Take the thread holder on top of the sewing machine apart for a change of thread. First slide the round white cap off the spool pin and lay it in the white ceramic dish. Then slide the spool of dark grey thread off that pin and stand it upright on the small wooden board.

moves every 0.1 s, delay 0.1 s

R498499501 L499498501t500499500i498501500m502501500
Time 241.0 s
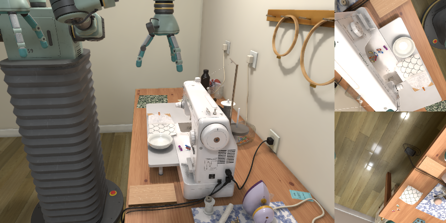C524 R397527420500600500599500511142t500418647i571541647m429541647e329483430 L499542443500600500401500490142t500582647i571459647m429459647e431497435

Lt500497500i494503501m506503501
Lt500478506i488507503m512507503
L498499502t500468507i488507503m512507503
R499499502 Lt500468506i488507502m512507502
Lt500464499i491505500m509505500
Lt500462493i493504500m507504500
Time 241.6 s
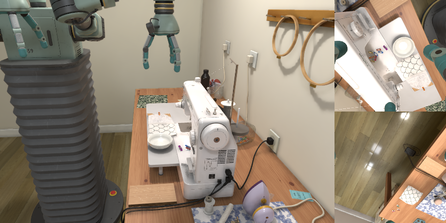C524 R397527419500600500599500511142t500418647i571541647m429541647e329483430 L499542443500600500401500490108t500552653i558467650m442467650e431497435

L499498501t500462488i493504499m507504499
Lt500465481i493504498m507504498
Lt500469476i494504498m506504498
Lt500473473i494504498m506504498
Lt500479478
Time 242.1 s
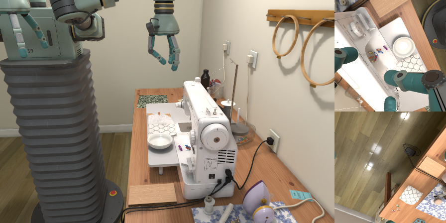C524 R397527420500600500599500511142t500418647i571541647m429541647e329483430 L499542443500600500401500490058t500495634i546473648m454473648e431497435

Lt500485482i498501499m502501499
Lt500492485
Lt500497490
hold
L498498502t500501495
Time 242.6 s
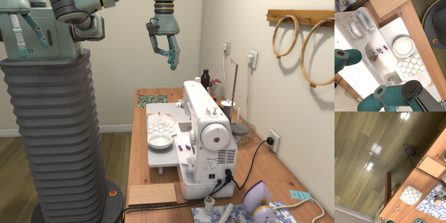C524 R397527420500600500599500511142t500418647i571541647m429541647e329483430 L499542443500600500401500490068t500472604i542476646m458476646e431497435

L497497503
hold
hold
hold
L508503501500502497500
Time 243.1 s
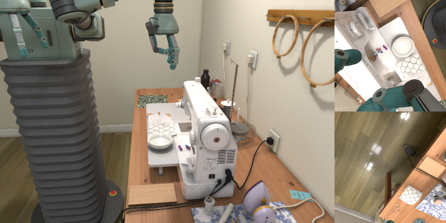C524 R397527420500600500599500511142t500418647i571541647m429541647e329483430 L498541444500600500401500490068t500473599i542476646m458476646e430497435

L519508501500504493500t500500501
L534516501500506488500
L543521501500508485500t500499502
L549524501499509484500t500499502
L551524501499510483500t500499502
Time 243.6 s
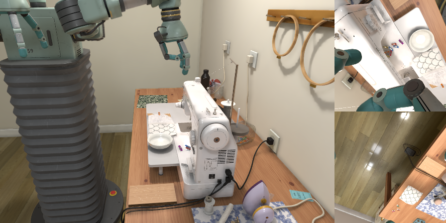C524 R397527420500600500599500511142t500418647i571541647m429541647e329483430 L511547444514599500401514497068t500472601i542476646m458476646e435505434

L551523502499510482500
L551523502499510482500
L549523503498509483500
L546521503498509484500
L538517503498507487500
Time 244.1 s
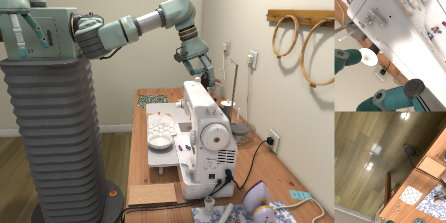C524 R397527420500600500599500511142t500418647i571541647m429541647e329483430 L532557444535593496407536510069t500471602i542476646m458476646e445523436

L528512503499505490500
L515505502499503494500
L505501502
hold
hold
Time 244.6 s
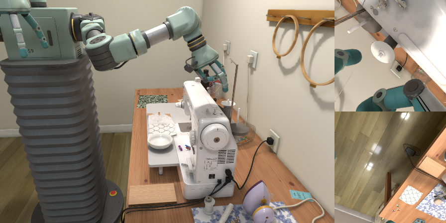C524 R397527420500600500599500511142t500418647i571541647m429541647e329483430 L545563445547588491414548516069t500471602i542476646m458476646e451532438

hold
L503508497
L507518493e505518505
L510527490
L510528490499501500500
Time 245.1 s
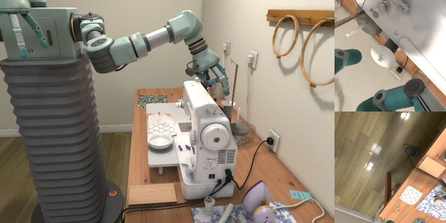C524 R397527420500600500599500511142t500418647i571541647m429541647e329483430 L546567443548588491414548516069t500471602i542476646m458476646e452534439

L508525493
L505519497
L502511500500500499500
hold
hold
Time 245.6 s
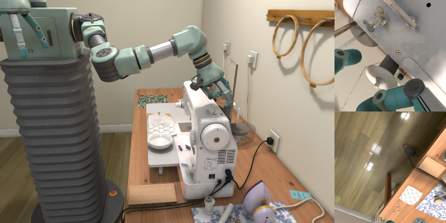C524 R397527420500600500599500511142t500418647i571541647m429541647e329483430 L550576440548587490414549517069t500471602i542476646m458476646e454542441

hold
hold
Lt500497505i496502503m504502503
Lt500493515i487505507m512507507
Lt500496524i476510509m522513509
Lt500499522i475510506m523514506
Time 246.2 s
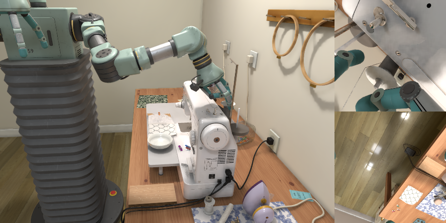C524 R397527420500600500599500511142t500418647i571541647m429541647e329483430 L550576440548587490414549517064t500466613i537477651m463478651e453542441

Lt500500511m517510502
L498498501t500500503i489504500m511507500
Lm512506499
Li487503498m514507498
Lt500506504i483505497m519509497
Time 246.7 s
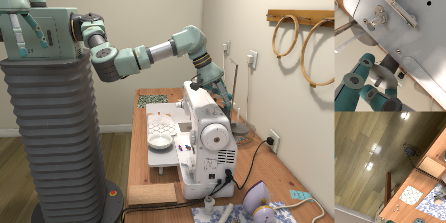C524 R397527420500600500599500511142t500418647i571541647m429541647e329483430 L550576441548587490415549517050t500466630i526483658m470484658e453542441

Lt500506502
Lt500506502
Lt500507501
Lt500508500m518507497
Lt500509499
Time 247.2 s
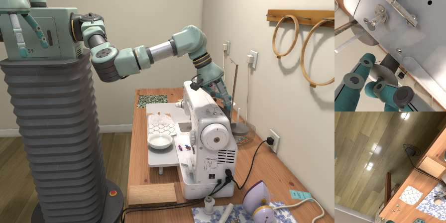C524 R397527420500600500599500511142t500418647i571541647m429541647e329483430 L550576441548587491415549517045t500473632i526483658m470486658e454542441

Lt500509498
Lt500510497
hold
Lt500492489
Lt500488487
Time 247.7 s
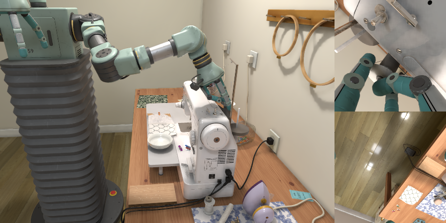C524 R397527420500600500599500511142t500418647i571541647m429541647e329483430 L550576441548587491415549517037t500485627i526483658m470486658e453542441

Lt500489487
Lt500496492
Lt500498494
L498500501t500499494
L499496501
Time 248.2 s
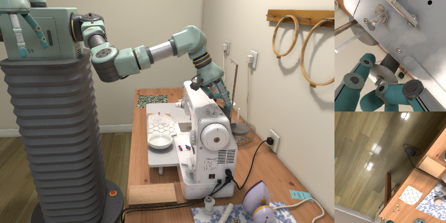C524 R397527420500600500599500511142t500418647i571541647m429541647e329483430 L550576441548587491415549517045t500473610i526483658m470486658e453542441

L500492501
L501488500500500501500
L500485501
L499482501
R497498502 L498481501
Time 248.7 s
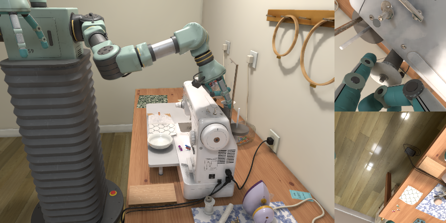C524 R398527419500600500599500511142t500418647i571541647m429541647e329483430 L551573440547588491414548517044t500472607i526485658m470492657e455540441

L498481501
L496479502
L492477505500501502500
L485477509501502505500
L471481517502502507500
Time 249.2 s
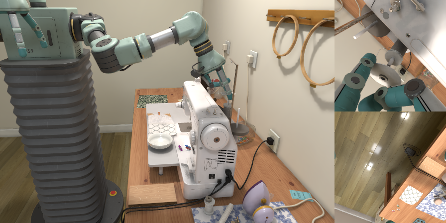C524 R397526420500600500599500511142t500418647i571541647m429541647e329483430 L549565441546588490414547517043t500472607i526484658m470492657e455535440

L457489525502502508500
L446495531502502509500
L442497533502502509500
L441498534503503509500
L442498534503502509500
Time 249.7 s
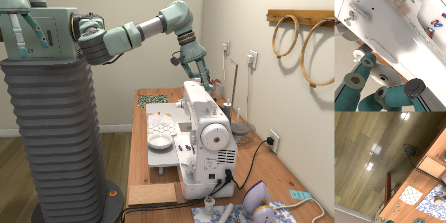C524 R397527419500600500599500511142t500418647i571541647m429541647e329483430 L530561452535593491409536521043t500472607i526484658m470492657e447527436

L442499534503502510500
L442501534502502510500
L443508533503502510500e479506496
L446517532503502510500e481514497
L453531528504502510500
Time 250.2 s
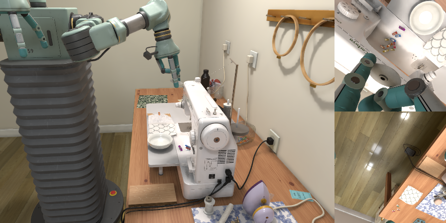C524 R397527420500600500599500511142t500418647i571541647m429541647e329483431 L504563466522597493406523526043t500472607i526484658m470492657e436525433

L461544523503502509500
L472554517503502508500
L481560513502502507500
L490563508502501506500
L494564505501501505500
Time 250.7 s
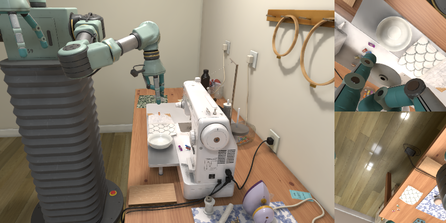C524 R397527419500600500599500511142t500418647i571541647m429541647e329483431 L490582473511599497405511529043t500472607i526484658m470492657e431538434

L497563502501501504500e490543512
L497558502501501503500
L498547501
L498534501500500501500
L499518501
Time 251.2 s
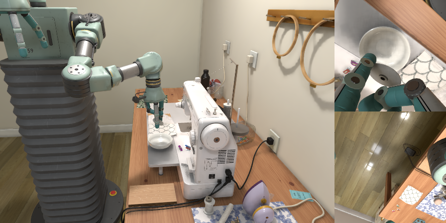C524 R397527420500600500599500511142t500418647i571541647m429541647e329483430 L489610474504600499405504530043t500472607i526484658m470492657e427555439

hold
hold
hold
hold
hold
hold
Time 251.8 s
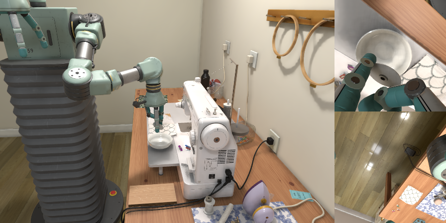C524 R397527420500600500599500511142t500418647i571541647m429541647e329483430 L489614474504600498405504530043t500472607i526484658m470492657e427558440

hold
L500498500
hold
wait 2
L498508501
L498518501
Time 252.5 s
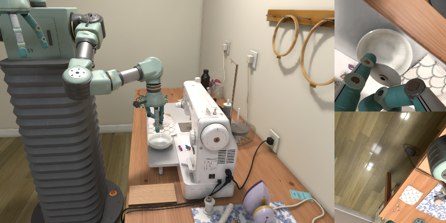C524 R397527420500600500599500511142t500418647i571541647m429541647e329483430 L489614474504600499405504530043t500472607i526484658m470492657e427558440

L497529502
L498532501
L498528501501500500500
L499521501
L499515501
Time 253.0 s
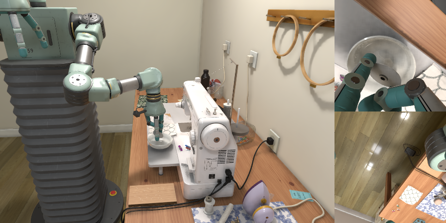C524 R397527420500600500599500511142t500418647i571541647m429541647e329483430 L489625474503600499405504530043t500472607i526484658m470492657e425564443

L499511501
L499506501
L499502501
hold
hold
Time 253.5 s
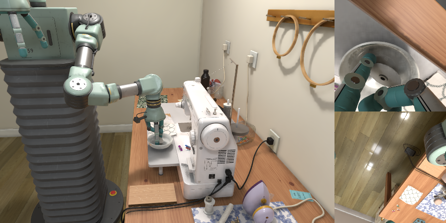C524 R397527420500600500599500511142t500418647i571541647m429541647e329483430 L489630474504600500405504530043t500472607i526484658m470492657e424567445

hold
Lt500500496i509496500m496487500
Lm496486500
Lm495490500
Li505498499m497494500
hold
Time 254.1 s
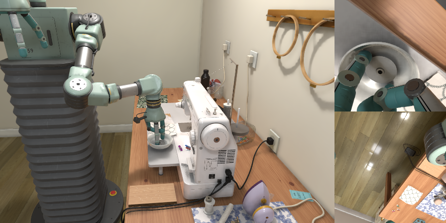C524 R397527420500600500599500511142t500418647i571541647m429541647e329483430 L489630474504600500405504530054t500472603i533481658m468480657e424568445

Li503499499
Li502499500
Li502499500
hold
hold
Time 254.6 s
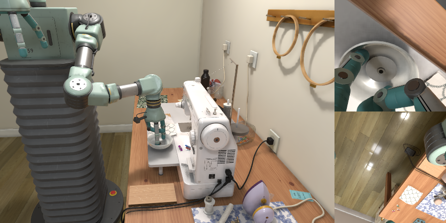C524 R397527420500600500599500511142t500418647i571541647m429541647e329483430 L489630474504600500405504530057t500472603i536480657m467477657e424568445

hold
hold
L499487501499500500500
L499474501
L500458501498500499500
L500448501
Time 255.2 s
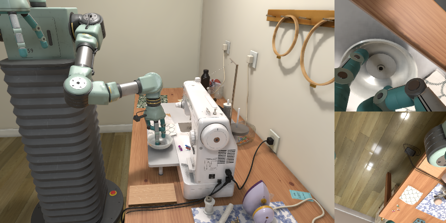C524 R397527420500600500599500511142t500418647i571541647m429541647e329483430 L489628474504600499405504530058t500472603i536479657m467477657e424566444

L500440502498500499500
L499436501499499499500e509464485
L499434502499499498500
L499434501499499497500
L501434501498499497500
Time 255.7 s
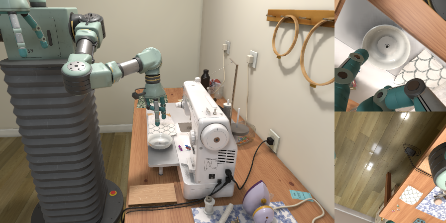C524 R397527419500600500599500511142t500418647i571541647m429541647e329483430 L489602474506600497405506530058t500472603i537479657m467477657e429551437

L503434499498499497500
L508435496498499496500
L514438492498498495500
L524444486498498493500
L533453480498498492500e508475499
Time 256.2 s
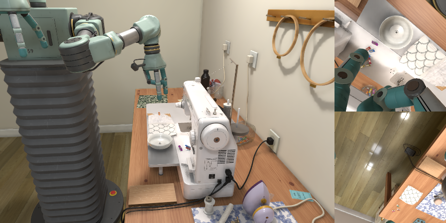C524 R397527420500600500599500511142t500418647i571541647m429541647e329483431 L492574473512599494405513528058t500472603i537479657m467477657e433531433

L542466474498498490500
L547480469498498490500
L551490466497498490500
L552496466497498490500
L552499466497498490500
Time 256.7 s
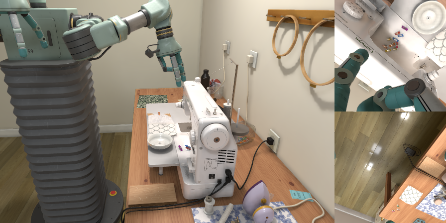C524 R397527419500600500599500511142t500418647i571541647m429541647e329483431 L511560461525597492407526524058t500472603i537479657m467477657e438524434

L552501466498498490500
L552504466498497489500
L551508468497497489500
L546517473497497488500
L540524480497498488500
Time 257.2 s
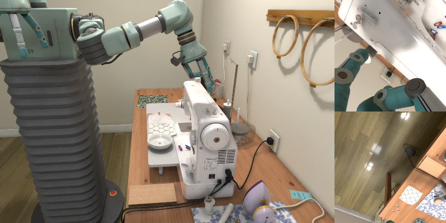C524 R397527420500600500599500511142t500418647i571541647m429541647e329483431 L532561448537592491410538520058t500472603i537479657m467477657e447528436

L530531489
L520531496499499495500
L512527500
L506521502
L502512502
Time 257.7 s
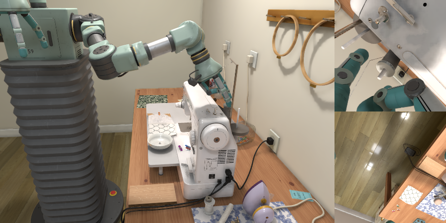C524 R397527419500600500599500511142t500418647i571541647m429541647e329483431 L549573441549587490415550517058t500472603i537479657m467477657e452540440

hold
hold
hold
hold
L499498501
Lt500493513i479506499m518515498
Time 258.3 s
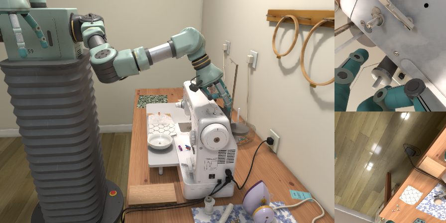C524 R397527419500600500599500511142t500418647i571541647m429541647e329483431 L549577441549587490415550517058t500472603i537479657m467477657e453543441

Lt500492523
Lt500495522i483506499m515512498
Lm504503499
Li494502499m506503499
Lt500499500i494502499m510505498
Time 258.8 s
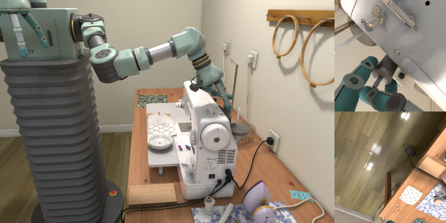C524 R397527420500600500599500511142t500418647i571541647m429541647e329483431 L550577441549587490415550517042t500465628i521484657m477488657e453543441

Lt500500501i493503499m512506497
Lt500501502i492503499m510505498
Li491504498m511505497
Li489505498m512505497
Lt500507503
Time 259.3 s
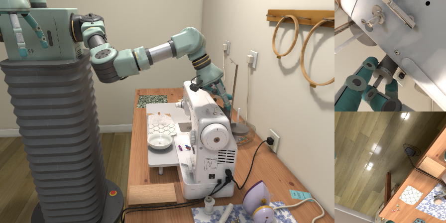C524 R397527420500600500599500511142t500418647i571541647m429541647e329483431 L550577441549586490415550517040t500466630i520484657m478490657e453543441

Lt500506502
Lt500507502
Lt500508500m513504497
Lt500508499
Lt500509498
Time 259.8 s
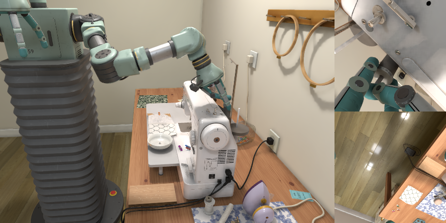C524 R397527420500600500599500511142t500418647i571541647m429541647e329483431 L550576441549586490415550517036t500471629i519484657m477490657e453543441

Lt500510497
hold
Lt500493480
Lt500490477
hold
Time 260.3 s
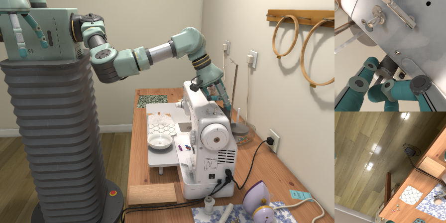C524 R397527420500600500599500511142t500418647i571541647m429541647e329483431 L550577441549586490415550517033t500476615i520484657m477490657e453543441

hold
L498491501t500499498
L499483500
L499473500
L499467500
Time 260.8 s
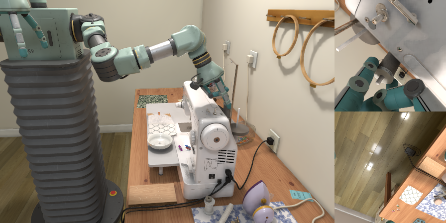C524 R397527419500600500599500511142t500418647i571541647m429541647e329483431 L550574441549587490415550517036t500471602i520485657m477491657e453542441

L498464501
L498463501e506479499
L498464501
L497467501
L491473498
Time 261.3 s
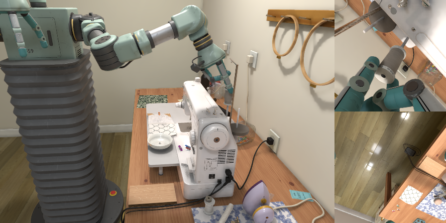C524 R397526420500600500599500511142t500418647i571541647m429541647e329483430 L550561441549587490415550517036t500471602i520486657m478492656e455532440

L482479496500501500500
L473487493500506500500
L466493493500511500500
L464497492500517500500
L463499492500520501500
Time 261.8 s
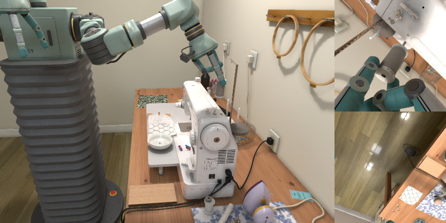C524 R397527419500600500599500511142t500418647i571541647m429541647e329483430 L542553438548587487416550522035t500471602i520486657m478493656e449527437

L463499492501522501500
L463500492501522501500
L464500492500522500500
L466501492500522500500
L468504493500522500500
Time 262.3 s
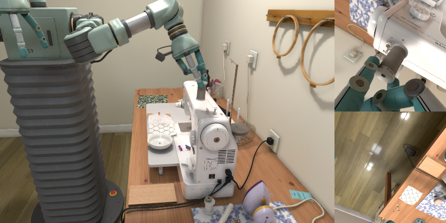C524 R397527420500600500599500511142t500418647i571541647m429541647e329483430 L525554433541587472429550550035t500471602i520486657m478493656e438526434

L469508493501522501500
L470515493501522501500
L470520493500522501500
L471530493500522501500
L472537493500522500500e487525501
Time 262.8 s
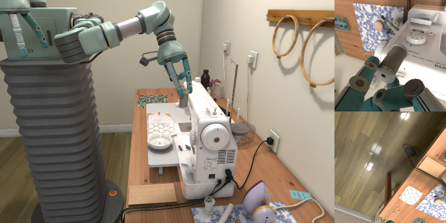C524 R397527420500600500599500511142t500418647i571541647m429541647e329483430 L512560429529587461449549571035t500471602i520486657m478493656e431526433

L473547493500521500500e487534503
L475553494500520500500
L479558494500518500500
L482560495500516500500
L484561496499514500500
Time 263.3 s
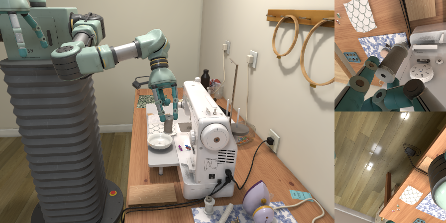C524 R397527419500600500599500511142t500418647i571541647m429541647e329483431 L501582425516588454473548583035t500471602i520486657m478493656e425539434

L484560496499512500500
L484560496499510500500
L484561496499508500500
L486561497499507500500
L488561498499506500500
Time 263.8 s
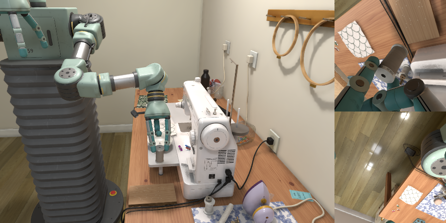C524 R397527420500600500599500511142t500418647i571541647m429541647e329483430 L494610422507587451487549586035t500471602i520486657m478493656e421558440

L493557499499505500500
L496552500
L499544500499501499500
L499538501
L499528501
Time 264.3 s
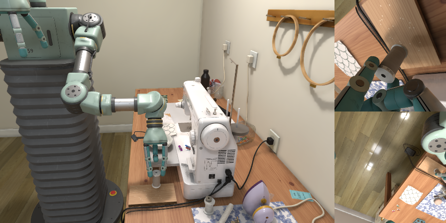C524 R397527420500600500599500511142t500418647i571541647m429541647e329483430 L492634421505587450491550586035t500471602i520486657m478493656e419574449

L499518502
L499511501
L499507501
L499505501
hold
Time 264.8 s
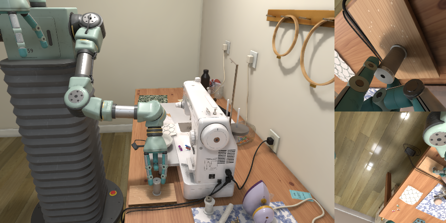C524 R397526420500600500599500511142t500418647i571541647m429541647e329483430 L492641421505586450492551586035t500471602i520485657m479492656e419580454

hold
hold
Li512501500m494490500
Li514504500m495487500
L498502501i516506500m496486499
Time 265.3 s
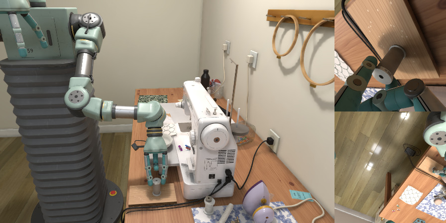C524 R397527420500600500599500511142t500418647i571541647m429541647e330483430 L492642422506586450492551586039t500471602i524485657m478487656e419581454

Li511498499m492493499
Li507491499m489498499
Li505489499m488500498
Li506490498m489499498
Li507493497m493498497
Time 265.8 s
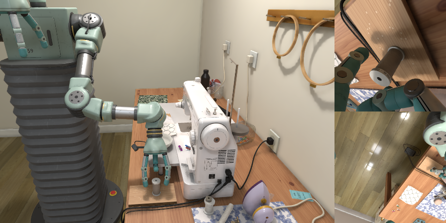C524 R397527420500600500599500511142t500418647i571541647m429541647e329483430 L492643422505587450492550586059t500471602i539480656m466479654e419581454

Lm498500497
Li501499498m502502498
Li496502498m505503497
Li495503498m506504497
Li494503498m506503497
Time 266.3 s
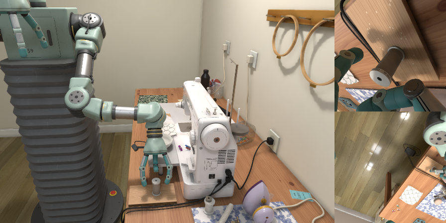C524 R397527419500600500599500511142t500418647i571541647m429541647e329483430 L492643421505587450492550586061t500471602i541477653m465480650e419581454

L499496501i494504498m506503497
L499489501i494504497m504502498
L499479501i494504497
L499470503499500500500i494503497
L499464504i496502497
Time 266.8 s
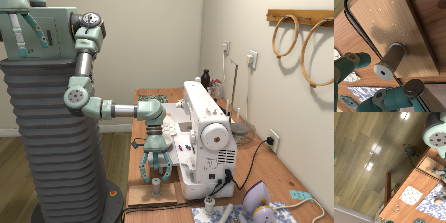C524 R397527420500600500599500511142t500418647i571541647m429541647e329483430 L492639422505587450492550586049t500471602i531482649m472484647e419579453

L499460508
L499458510
L499463510
L499472508
L499483505
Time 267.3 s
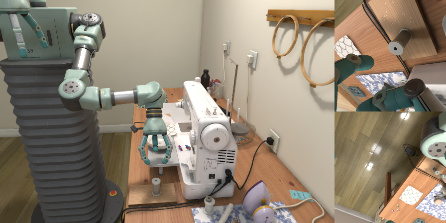C524 R397527419500600500599500511142t500418647i571541647m429541647e329483430 L492624424505586449492551586046t500471602i528484646m472484647e419570446

hold
hold
hold
hold
hold
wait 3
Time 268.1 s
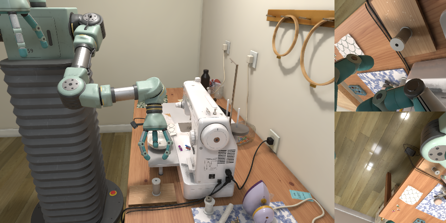C524 R397527420500600500599500511142t500418647i571541647m429541647e329483430 L492620425505586450492551586046t500471602i528484646m472484647e419568445

hold
hold
hold
hold
hold
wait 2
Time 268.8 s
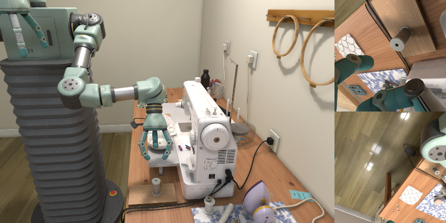C524 R397527420500600500599500511142t500418647i571541647m429541647e329483430 L492620425505586450492551586046t500471602i528484646m472484647e419568445

done
